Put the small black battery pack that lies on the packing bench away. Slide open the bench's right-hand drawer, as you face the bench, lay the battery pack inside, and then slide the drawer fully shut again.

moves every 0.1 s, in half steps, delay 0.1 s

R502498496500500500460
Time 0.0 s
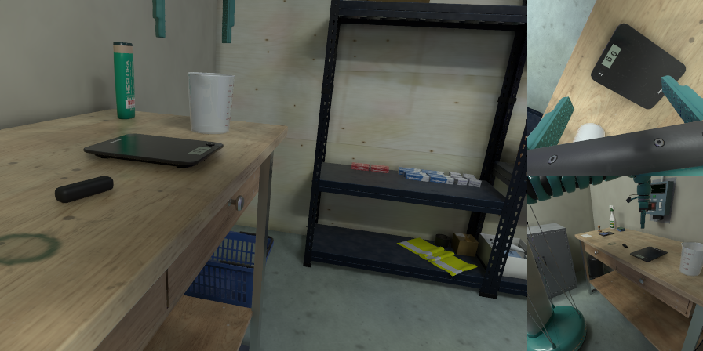C517 R474496418500600500416500446110e519426386

R499504503502498503460
R499516513502496506460
R499538527503490512500
R497552546505484521471
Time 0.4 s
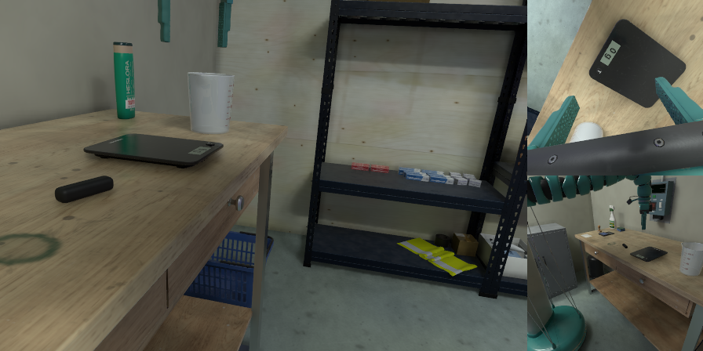C517 R473499421495600501418497443074e521435388

R499566556508482526500
R504564555510482529500
R513560547511482531500
R521552539514482532500
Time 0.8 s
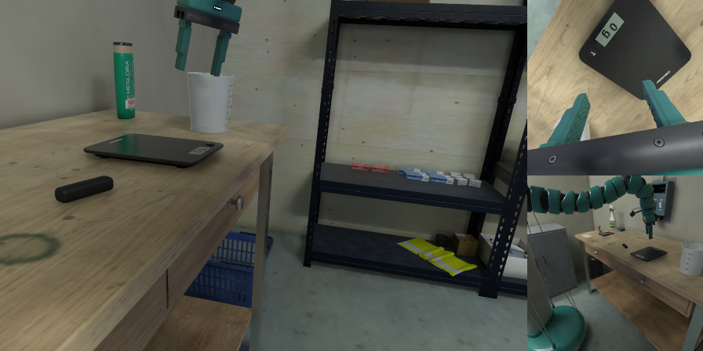C517 R474513433476597505428485432066e532458394

R527546530517482532500
R536542521519484531500
R545540513519484528500
R553538507519484528500
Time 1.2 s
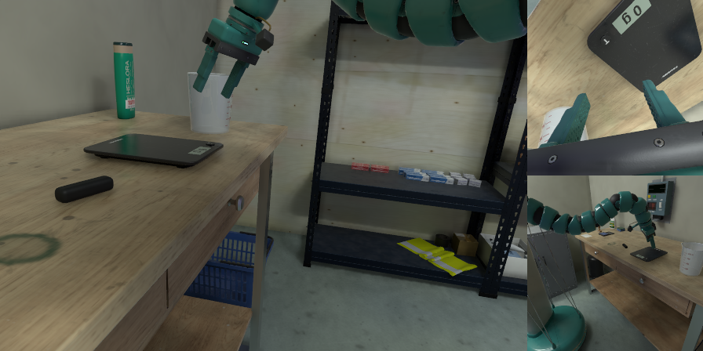C517 R481522438455588513441480422066e549482394

R560534503519484528500
R567532498520484530500
R569532492522484529500
R575536486521484527500
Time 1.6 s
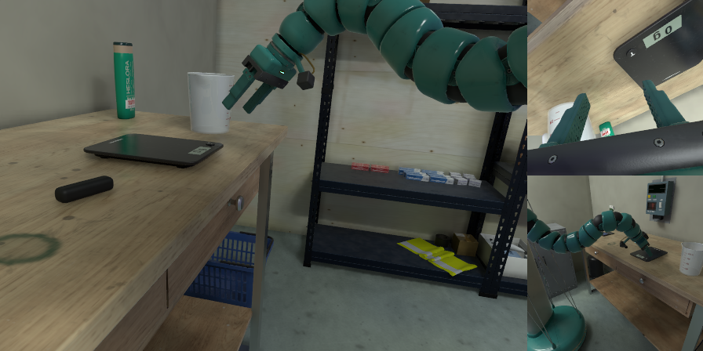C517 R495528438436575518454482413066e570502388

R574542484521484527500
R570550482522484526500
R560564481522486526500
R545580481521488527500
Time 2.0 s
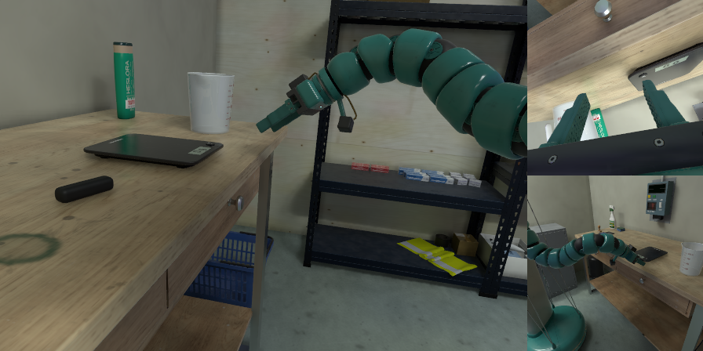C517 R510539435421558521467489406066e590519378

R531594481518490524500
R516598484516494520500
R509600484514496517500
R504598485515498514500
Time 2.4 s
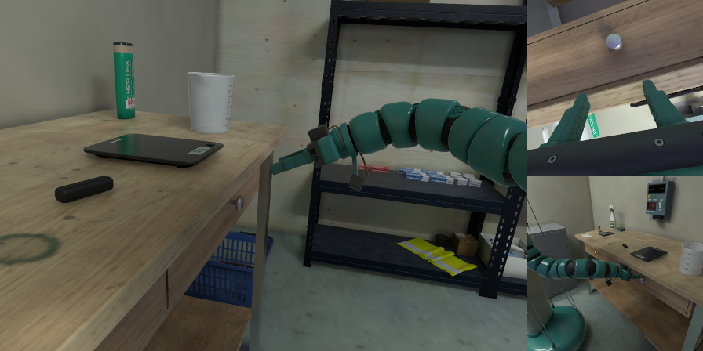C517 R514560432412542521474495403066e598532370

R500584486512500511500
R499562488507502507500
R502536492504502502500
R501514494
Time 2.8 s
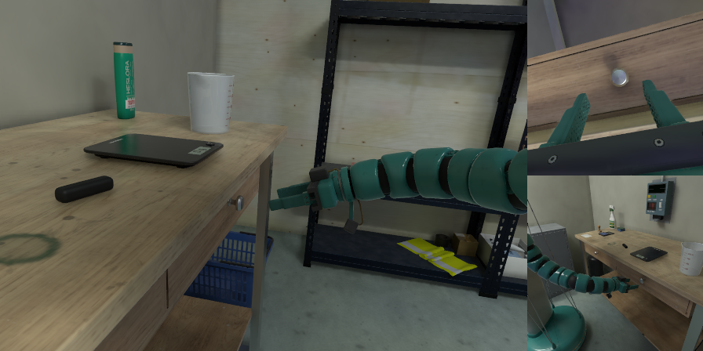C517 R514573431409535524474500403066e597537367

R501504497502500499500
hold
hold
R487502499
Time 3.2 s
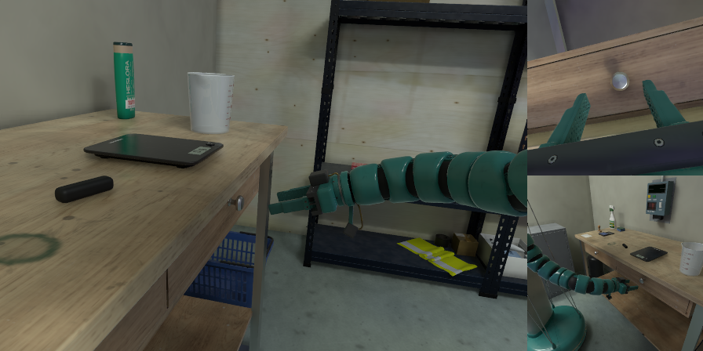C517 R514574431409535524474500403066e597537367

R472506502
R448510509501500502500
R432512514
R430510514500500500500
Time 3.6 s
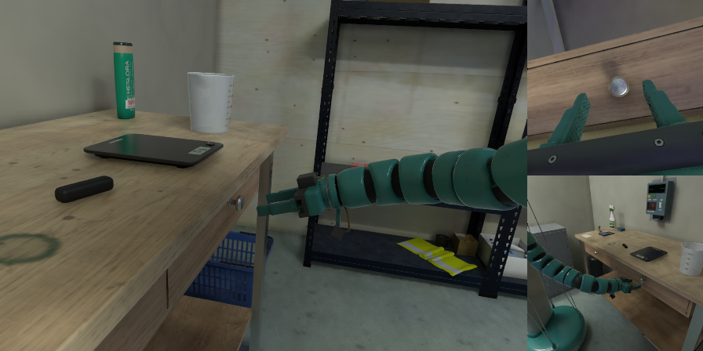C517 R504576433409533524475500403066e589534373

R439508510499500498482
R451502506
R468504507
R482500502
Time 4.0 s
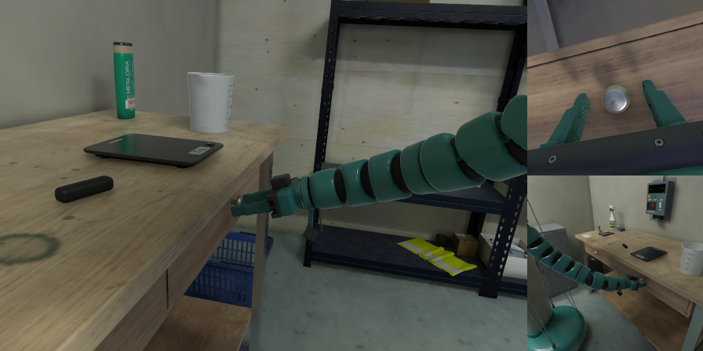C517 R493578435409533524474500403048e582529381

hold
hold
R499498498500500500460
R499498498500500500460
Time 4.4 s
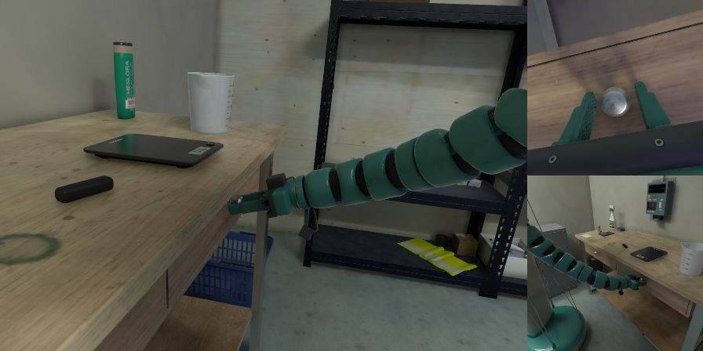C517 R493578435409534524474500403035e581528381

R499498498500500500466
hold
hold
hold
R507496496
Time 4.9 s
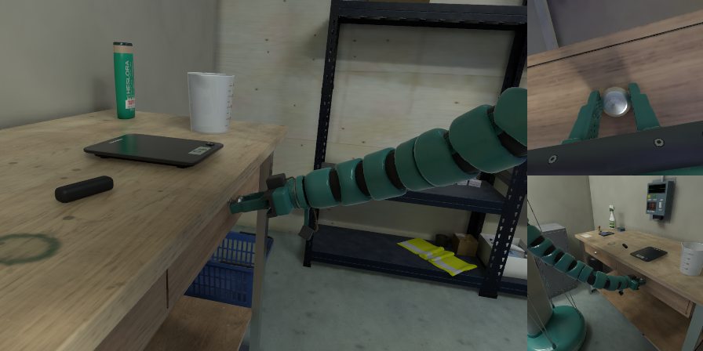C517 R493578435409534524475500403034e581528382

R520496494
R540496488500500500500
R564498483
R582498478
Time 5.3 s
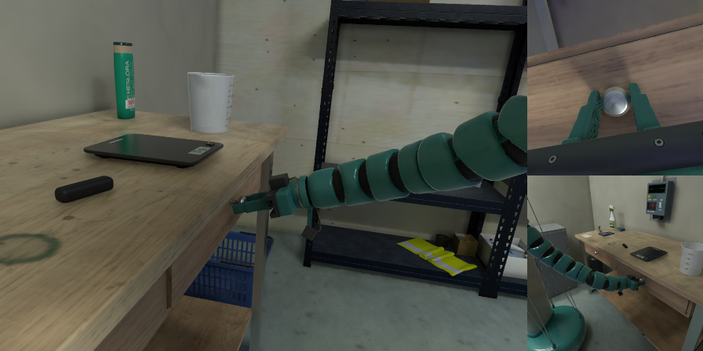C517 R498578434409534523475501403035e587533375

R586498478
R585498479
R585498479
R585498479
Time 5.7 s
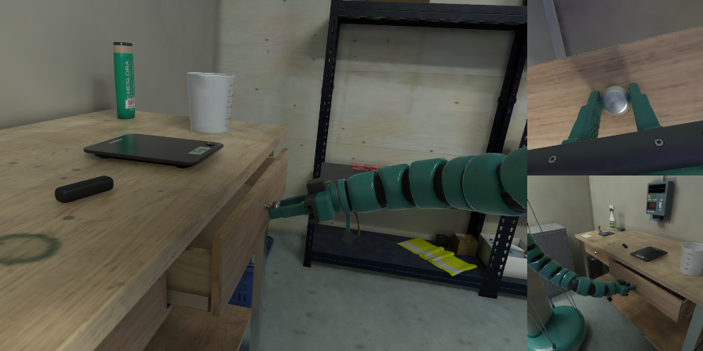C517 R518578429409535523476502403034e601538365

R586500478
R586500478
R588500477
R590500476
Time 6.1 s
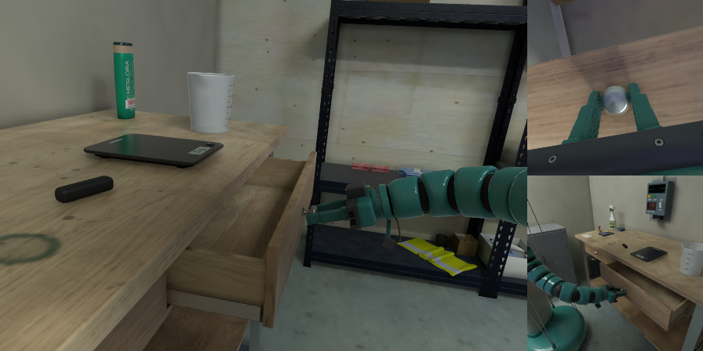C517 R537578425409534523476502403034e614541358

R588500477
R578500479
R563500482
R543500485
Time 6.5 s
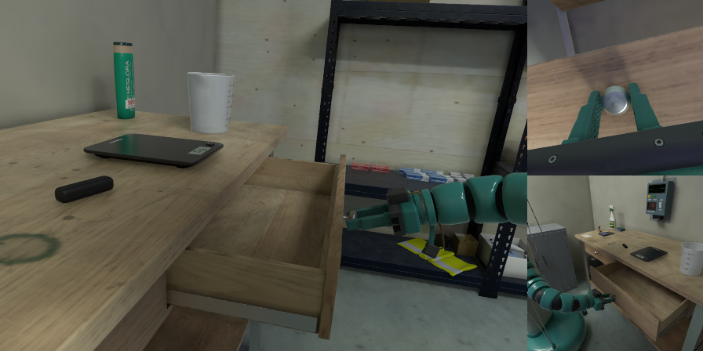C517 R555578421409534523476502403034e624542353

R527500489497504502532
R512500492
hold
hold
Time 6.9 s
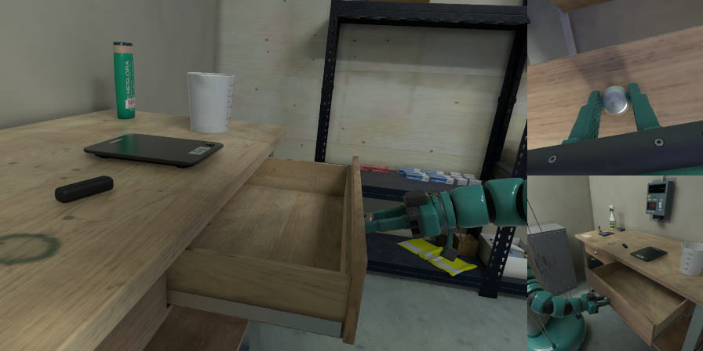C517 R560578420409534523476501403042e626542351

R502498499
hold
R500498500500500500500
hold
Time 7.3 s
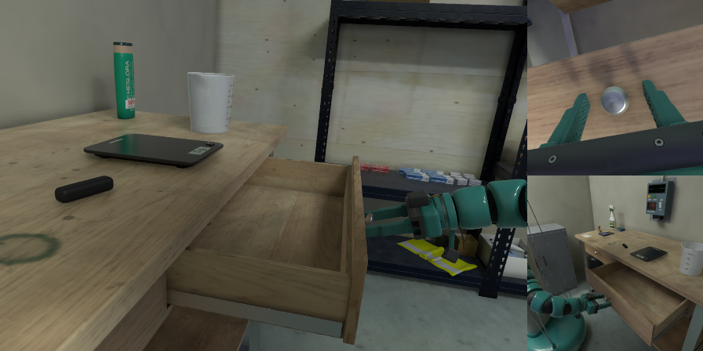C517 R560578419409534524475500403066e627542351

hold
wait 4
R498496497
hold
hold
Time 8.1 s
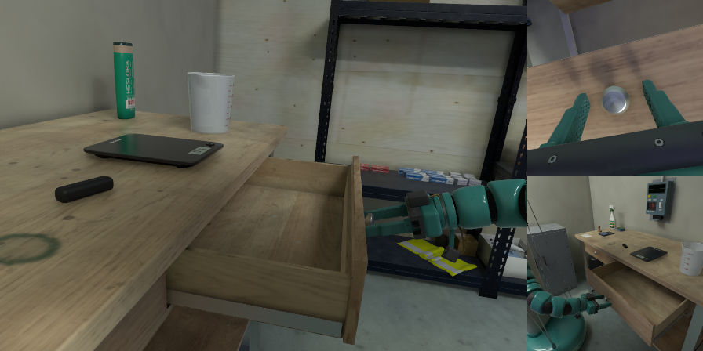C517 R560578419409534524475500403066e626542351

hold
R511486495
R522470493502500499489
R525442483503494498500e534484489
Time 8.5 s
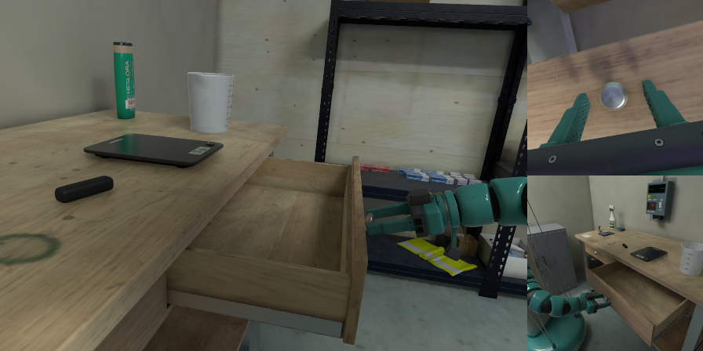C517 R562575419409534524475500403066e628541349

R518418473507486496500
R491408462510480493500
R465408459513476494500
R437418461514472495500
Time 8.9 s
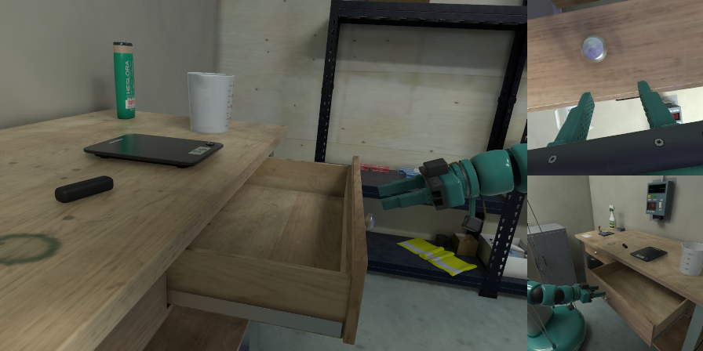C517 R561557412409538516486508401055e633535348

R417434462514470495500
R405450463513472494500
R400456466513474494500
R398462467513474494500
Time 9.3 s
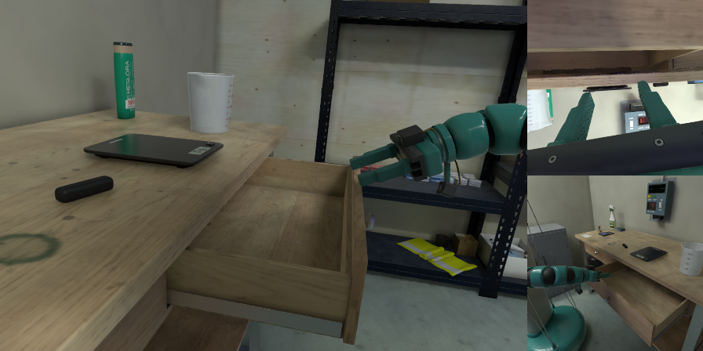C517 R542545405409542501507518402055e623531355

R397466469511476495500
R395470467511476495500
R397472466512478492500e433476543
R397472466510478490500
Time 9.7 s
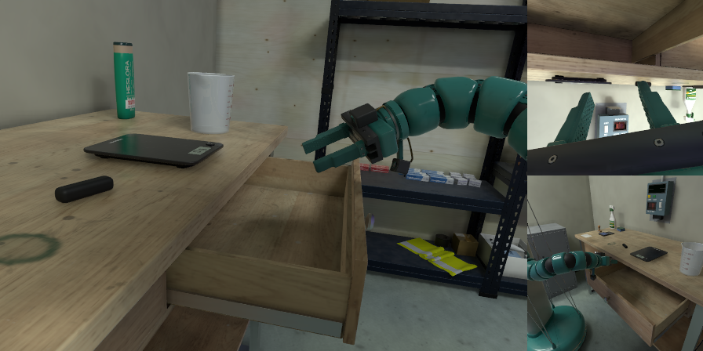C517 R520539399412546489525525406055e609527364

R397474466510478490500
R397474466510478490500
R397476466511478488500
R397478466511480488500
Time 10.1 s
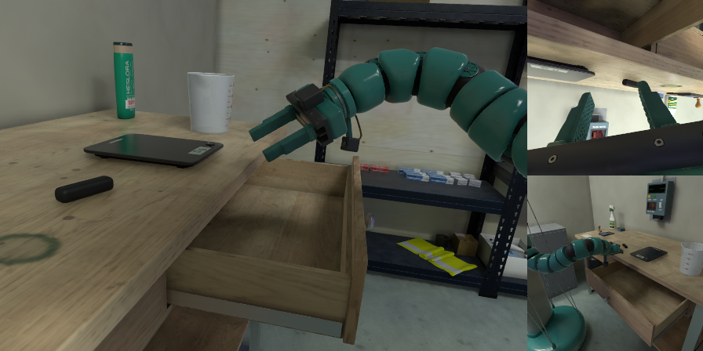C517 R498534392418554478542529414055e589520372

R398484463512480485500
R399490462512478482500
R401494461513478479500
R405498460512478475500
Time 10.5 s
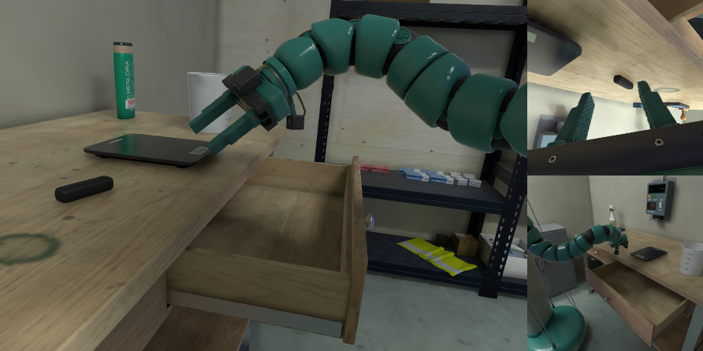C517 R476532384430565470559529425055e566509377

R411498461513476472500
R424496459511476471500
R437494461513478469500
R448490463511480471500
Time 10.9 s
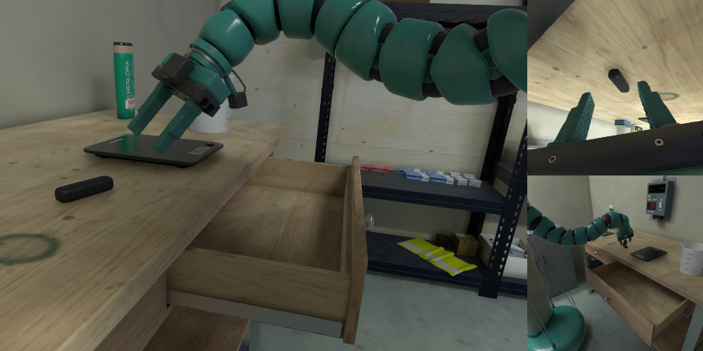C517 R460532377451580465576520439055e540492376

R456488464510482472500
R470488474509488477500
R483490482506492484500
R494496492504496492500
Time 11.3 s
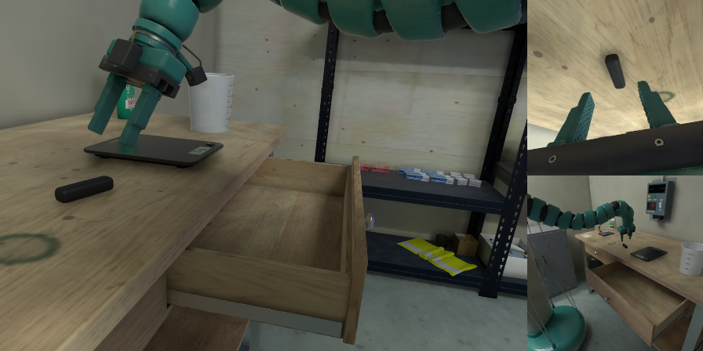C517 R452530371468588465585510448055e524477372

R498496497
hold
hold
R498508494
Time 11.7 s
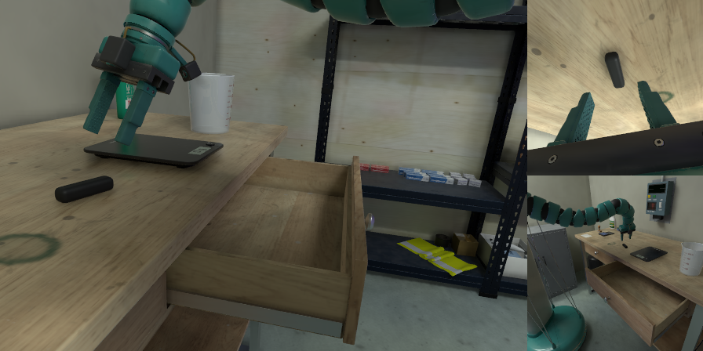C517 R452530371469589466585510448055e523476371

R495518489
R489534483
R485548478
R483554475500502500500
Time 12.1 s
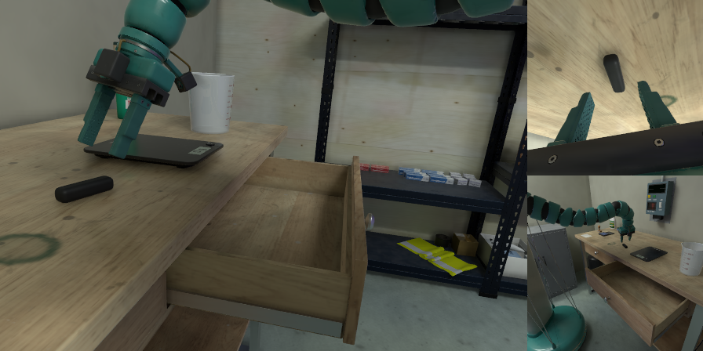C517 R450537368469589465585509448055e521478369

R482550476500502500484
R486540483
R492522491
R497510495
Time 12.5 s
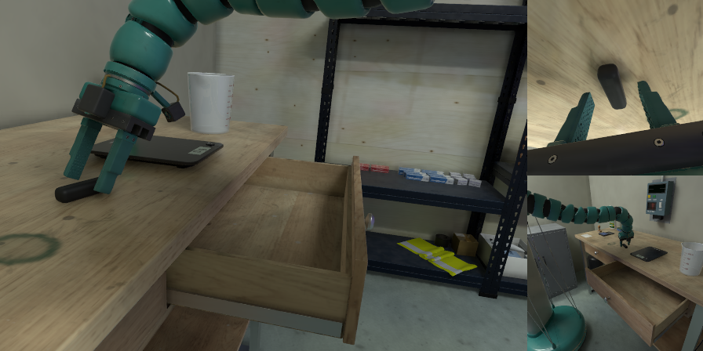C517 R447546364469589465585509448054e517477367

hold
hold
R502498499500502500461
hold
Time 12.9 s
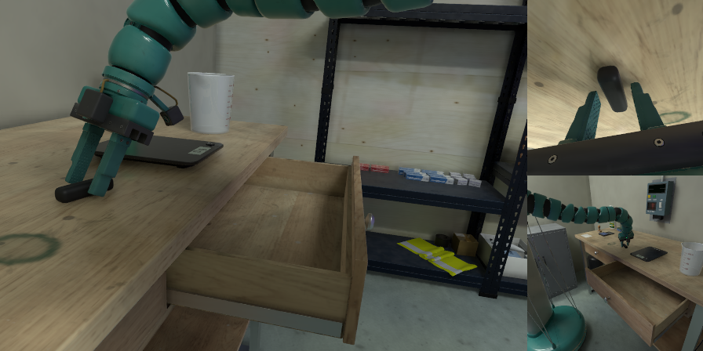C517 R447547364469589466584509447022e517478366

hold
hold
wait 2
R501482497
R503462501
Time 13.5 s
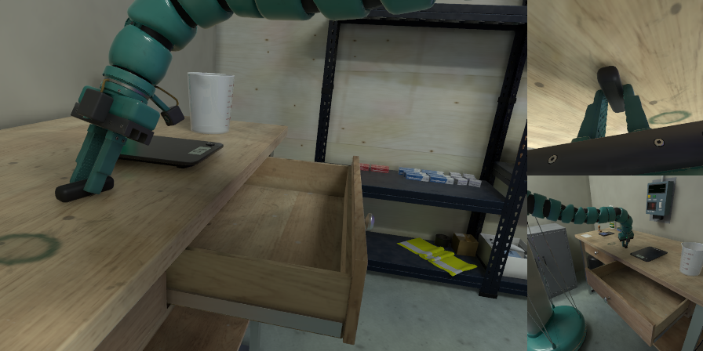C517 R447545364469589466584509447021e518478366

R519442514497496499500
R539434532493494497500
R562442549489492495500
R578458558488490493500
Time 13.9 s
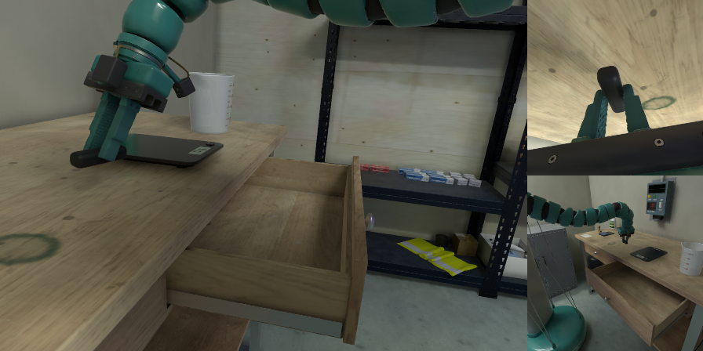C517 R454533370471588462586507450021e523477373

R589476563488490493500
R589484560489490495500
R573490547491494497500
R557494534493496497500
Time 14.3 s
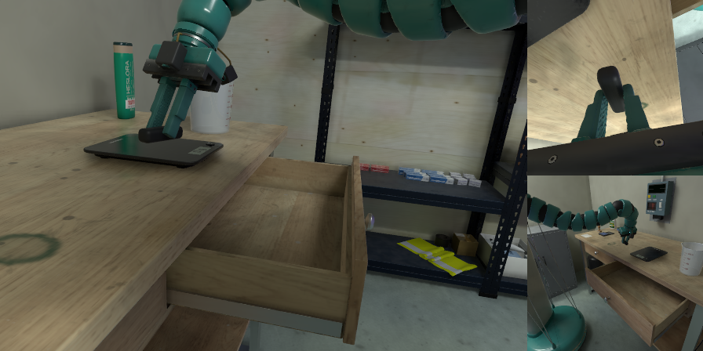C517 R472530382476586455589500455021e535479385

R545496527496496498500
R544498526496496498500e523488520
R547502526496498498500e519476511
R547498526498500497500e518470502
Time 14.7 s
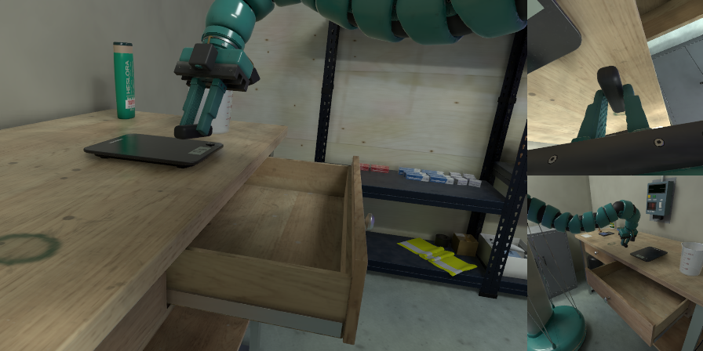C517 R481530388478585451590498457021e541477390

R547498526498500497500e513466498
R547498526499498498500e508464497
R557502531499498498500e512466499
R577508542499498498500e519466507
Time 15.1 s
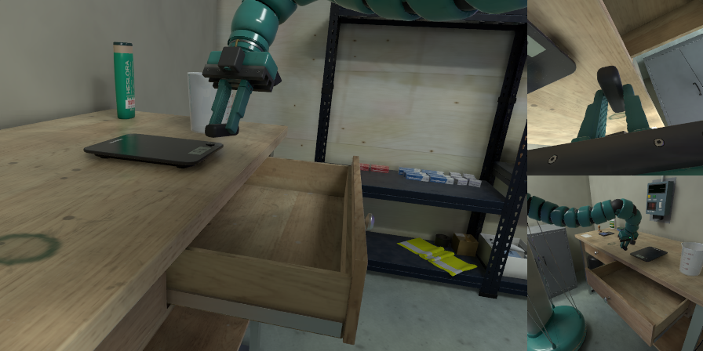C517 R492530395479584450590497457021e544471389

R590518550499500498500e526470514
R594528553501502497500e528476520
R585540551504504499500e525480519
R574558552511506502500e521490520
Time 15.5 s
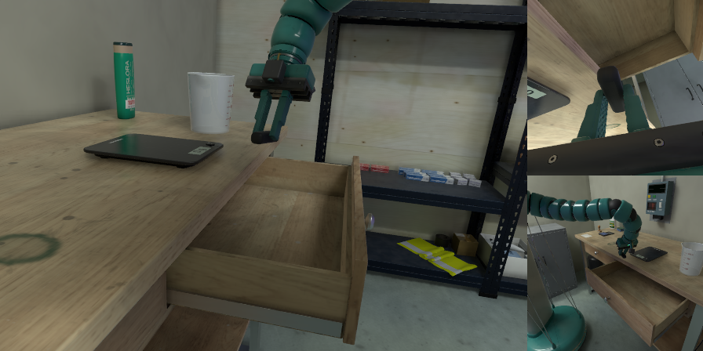C517 R511536407478584450589497455021e550465393

R554578548515510504500e515494522
R539594544518512505500e511500527
R525602534518512505500e510526522
R512604525516510506500
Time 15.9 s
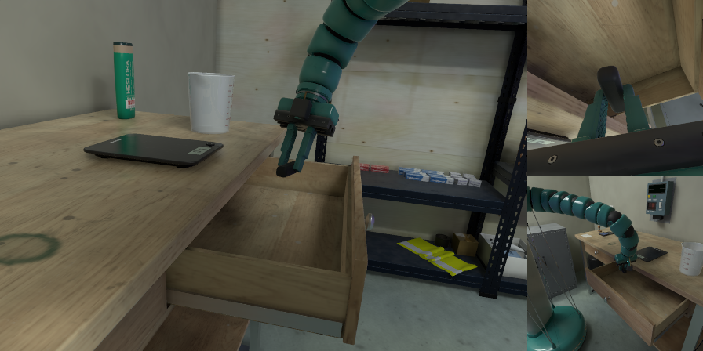C517 R519555416472587460586505449021e553467398

R508608516512508504500
R504606509508504502500
R501594504
R499576498504502502500
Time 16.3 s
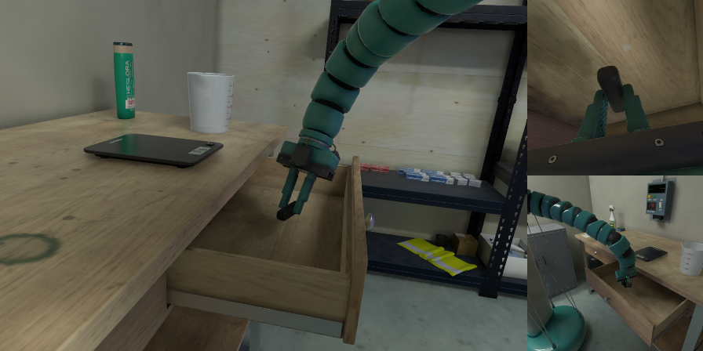C517 R521578418470589465585508448021e557485401

R498554497
R497538495
R495522496
hold
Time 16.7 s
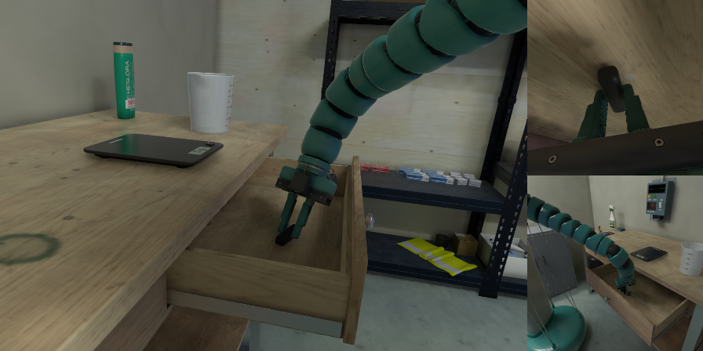C517 R521587418469589466585509447021e561495401

R499502498
hold
hold
R498500497502500499524
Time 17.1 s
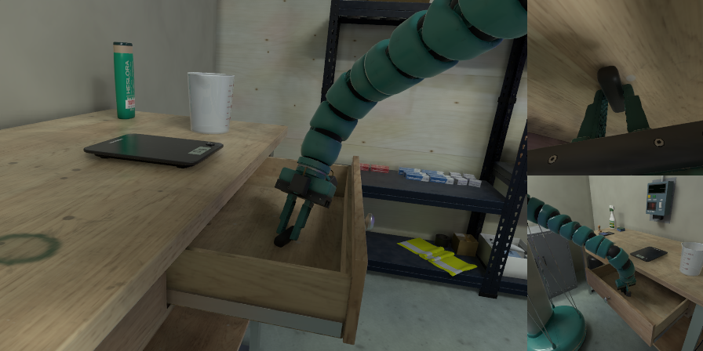C517 R521587418469589466584509447021e562496401

hold
hold
hold
hold
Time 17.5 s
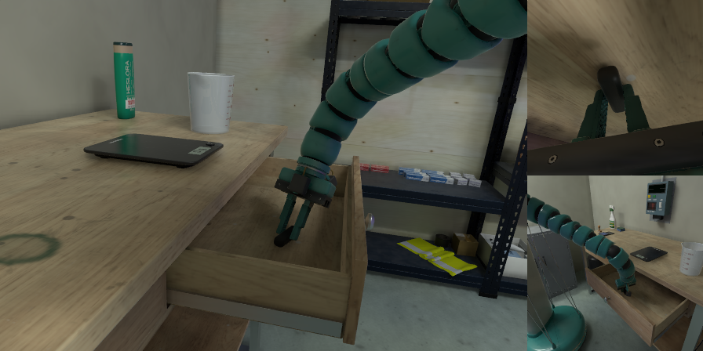C517 R521587418469589466584509447042e561496401

hold
R501498497
hold
hold
hold
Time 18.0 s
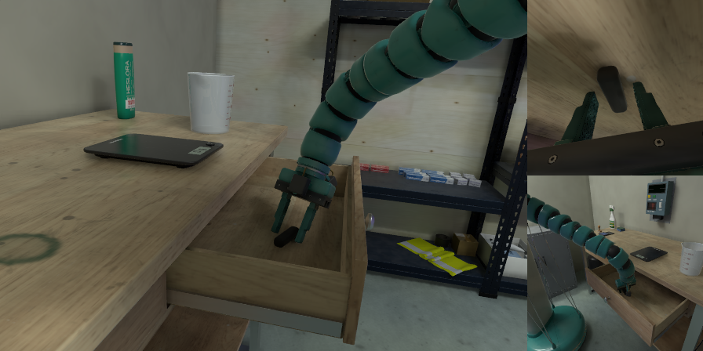C517 R521587418469589466584509447045e561496401

R501484497
R501464497500502500500
R501438502499504503500
R499422503499506506500
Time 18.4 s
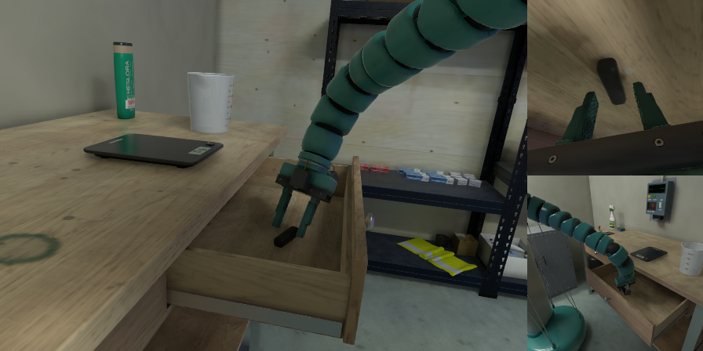C517 R521580419467589467583511446045e559489399

R502446499e497458492
R499476498501500502500e505504489
Re514526485
R500498500e518530490
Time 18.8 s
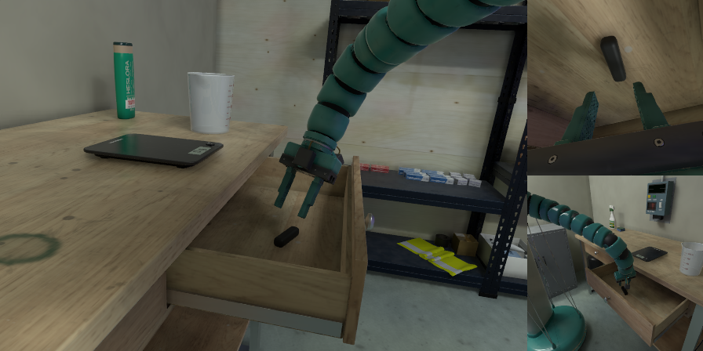C517 R521573419465588468582512444045e559485396

Re522532493
Re521528495
Re525530498
Re526530502
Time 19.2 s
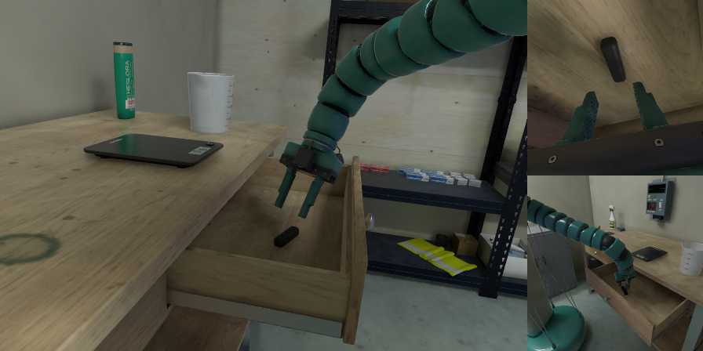C517 R521573419465588468582512445045e564491395

R501500497e528530503
Re525526505
Re525524505
R499500496e523524506
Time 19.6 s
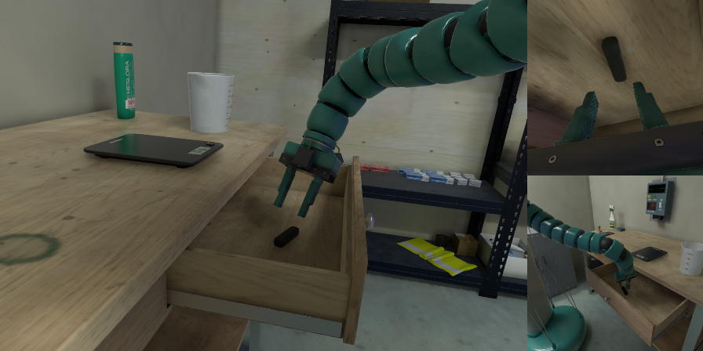C517 R521573419466588467582512445045e570497395

Re520522508
Re517518508
Re514518507
Re512516507
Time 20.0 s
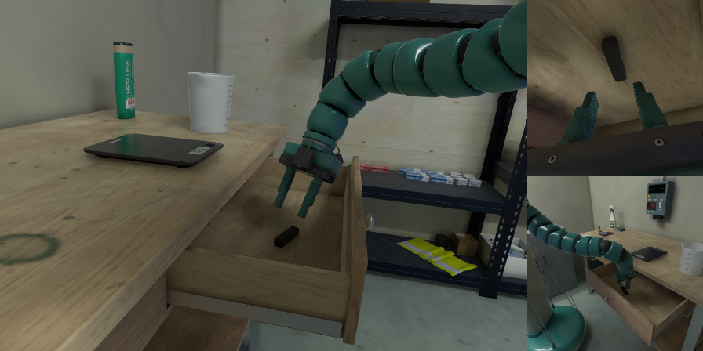C517 R521573419465588468582512444045e574501396

Re512518507
R504482502499506506460
R511456509498516516460
R522442511500524524460
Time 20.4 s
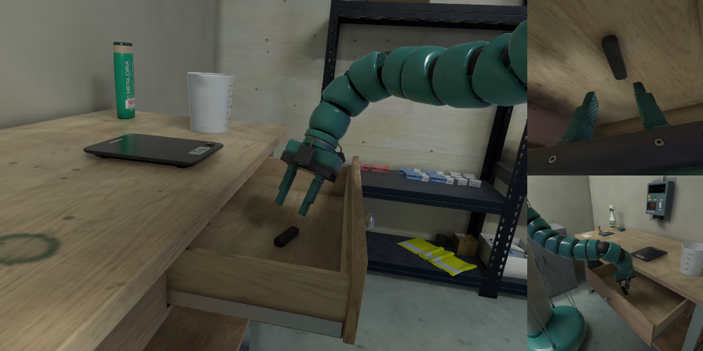C517 R522569420460586469579516440045e582504397

R532442508496526527500
R538446506494526526472
R543448502492526527500
R549448501491528526500
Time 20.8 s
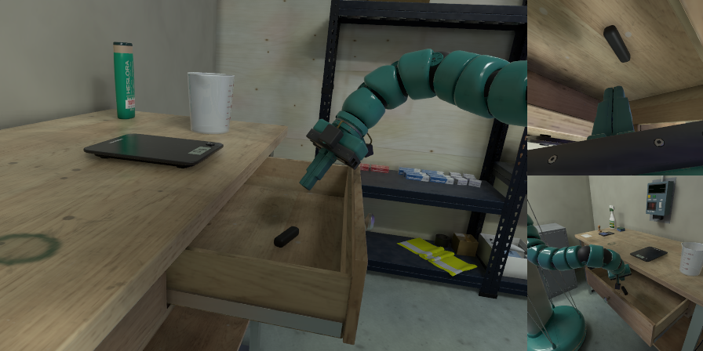C517 R530558422440576477561527426000e605509394

R559454498488528525500
R565460497487528523500
R574472491486528522500
R579486492486528522500
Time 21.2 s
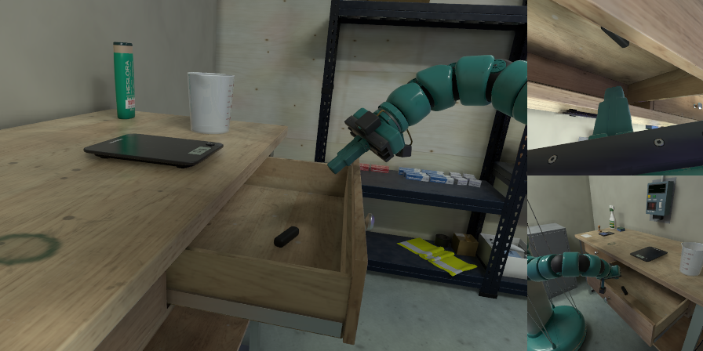C517 R544550421425564486540528413000e626513386

R581500491486528519500
R579518488485530517500
R571534488484530516500
R560552488480530513500
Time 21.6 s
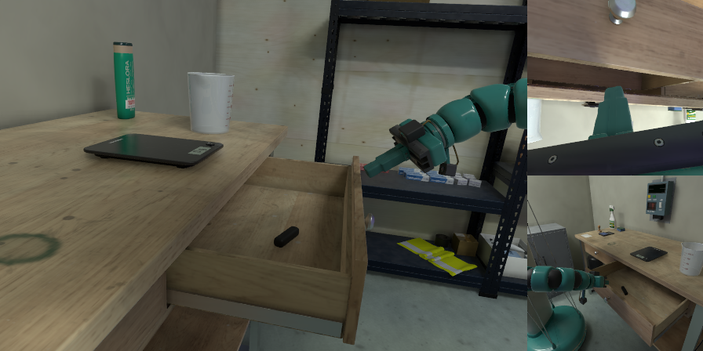C517 R561553419415553497517521404000e641520372

R546568493481528511500
R533582492480528509500
R520590491480526509500
R513580494482522505500
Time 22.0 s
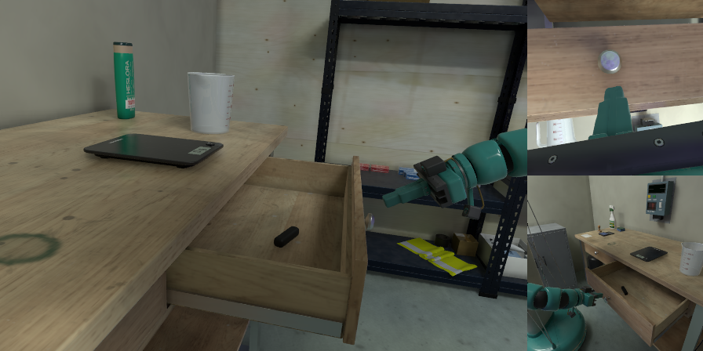C517 R568570417412546507495506400000e643530361

R505556497488516503500
R503530498493510500500
R501512497
hold
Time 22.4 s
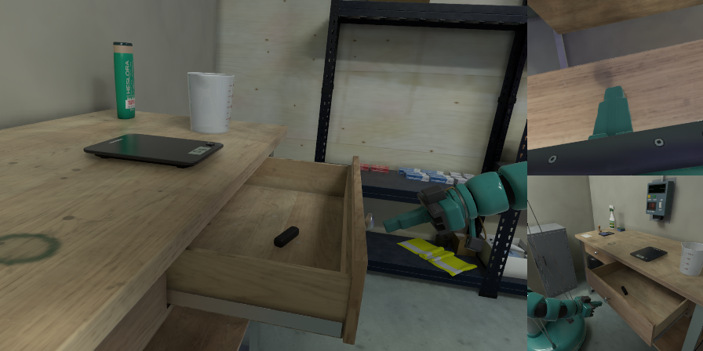C517 R569578417412546511487499401000e641534359

R499498498502500499500
hold
R494498499
R486498500
R469498504
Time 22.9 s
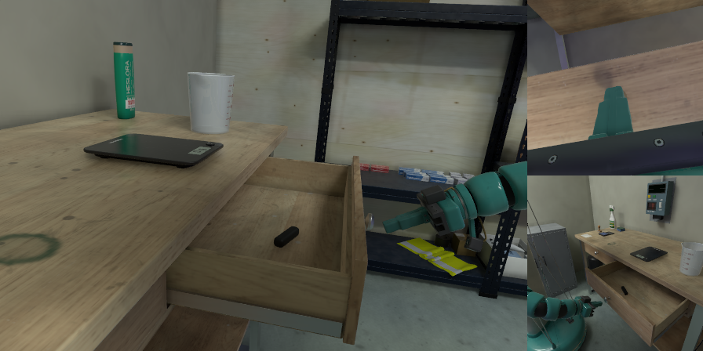C517 R568578417412546511487500401000e641534359

R449498510e473500521
R431498515
R413498521
R404498522
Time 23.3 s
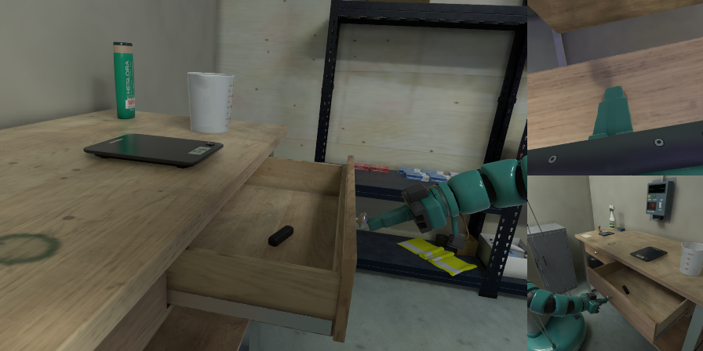C517 R557578420412546511487500401000e632535364

R402498523
R404498522
R405498521
R404498519
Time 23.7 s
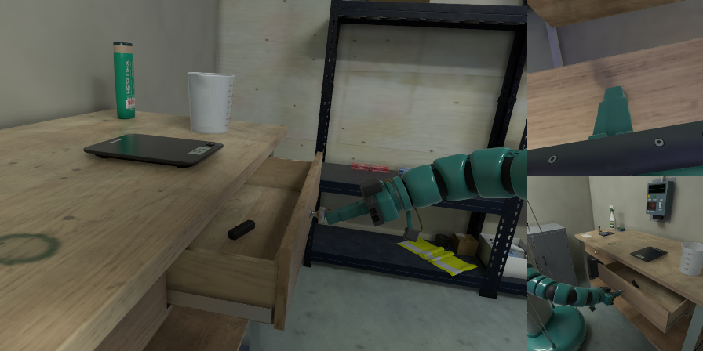C517 R536578425412546511487500401000e616534371

R404498519
R405498521
R409498518
R417496517
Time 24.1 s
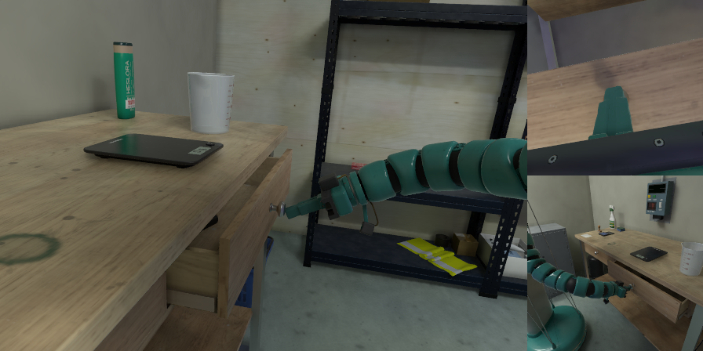C517 R516579430412546511487500401000e599532378

R434496513
R449496510
R462496504
R471496503
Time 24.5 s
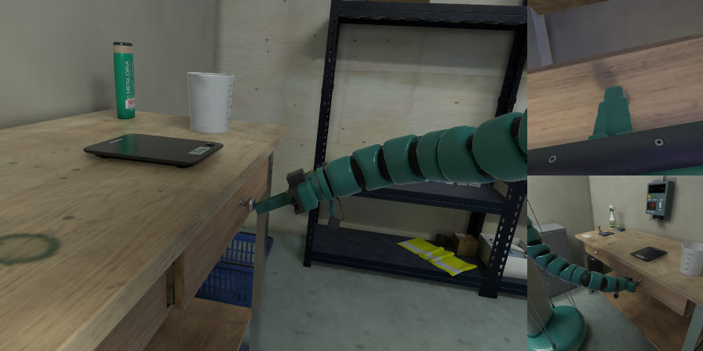C517 R502579433412546511487500401000e588528383

R475498502
R484498501
hold
hold
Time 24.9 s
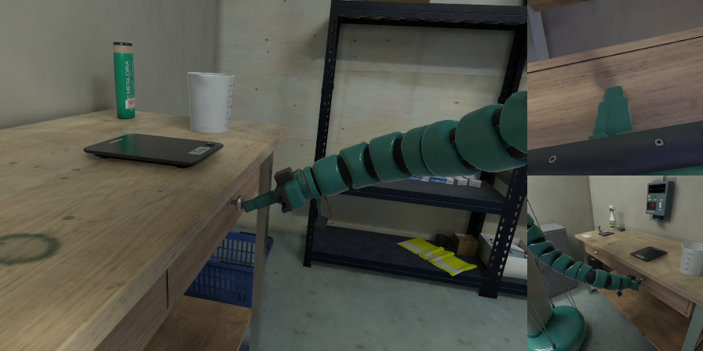C517 R498578433412546511487500401000e585527384

R508496497500500500533
R521492495500500500540
R544488490500500500540
R564484483501500502540
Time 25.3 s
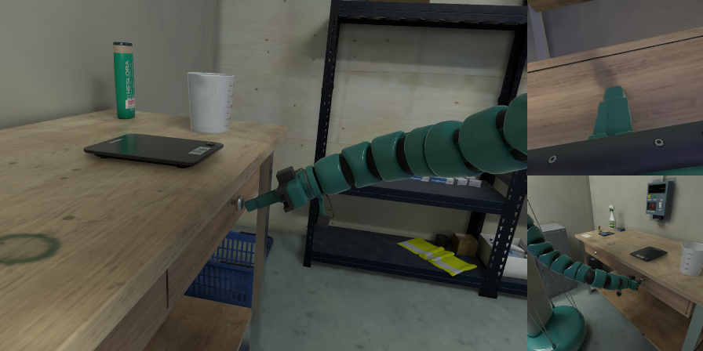C517 R501577433412546511487500401000e590529382

R573482482501500502540
R570486479498500501540e570510479
R551486487499500503540
R532490490501498502540
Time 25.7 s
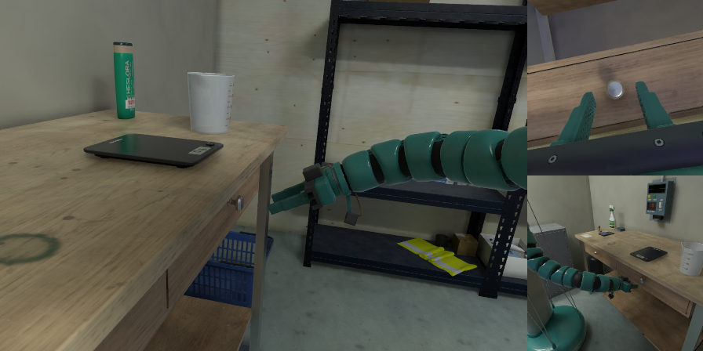C517 R516574429412547512487500401071e604531377

R514494495501500502529
R506498498500500500500
R502500499
hold
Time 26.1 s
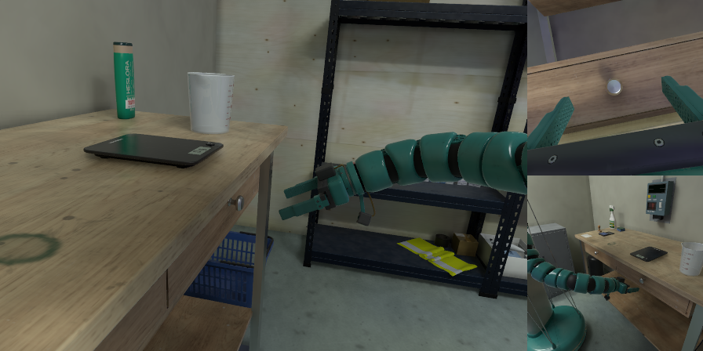C517 R519573429412546512487500401110e606531376

hold
hold
hold
hold
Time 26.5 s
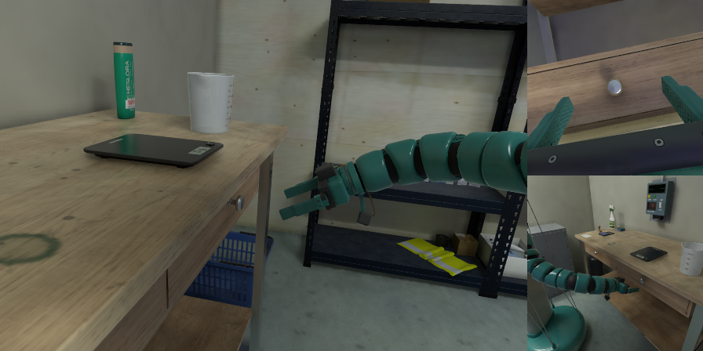C517 R519573429412546512487500401110e606531376

hold
hold
hold
hold
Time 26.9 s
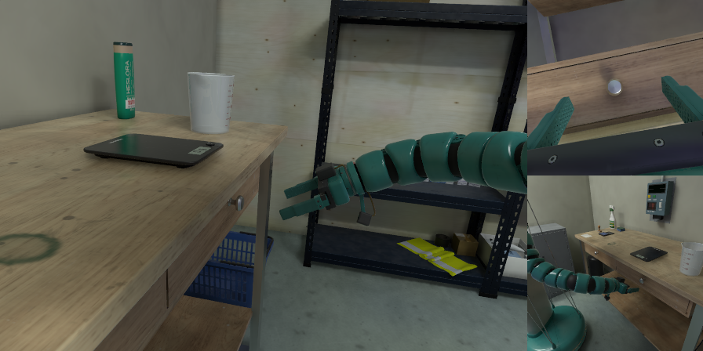C517 R519573429412546512487500401110e606531376

done
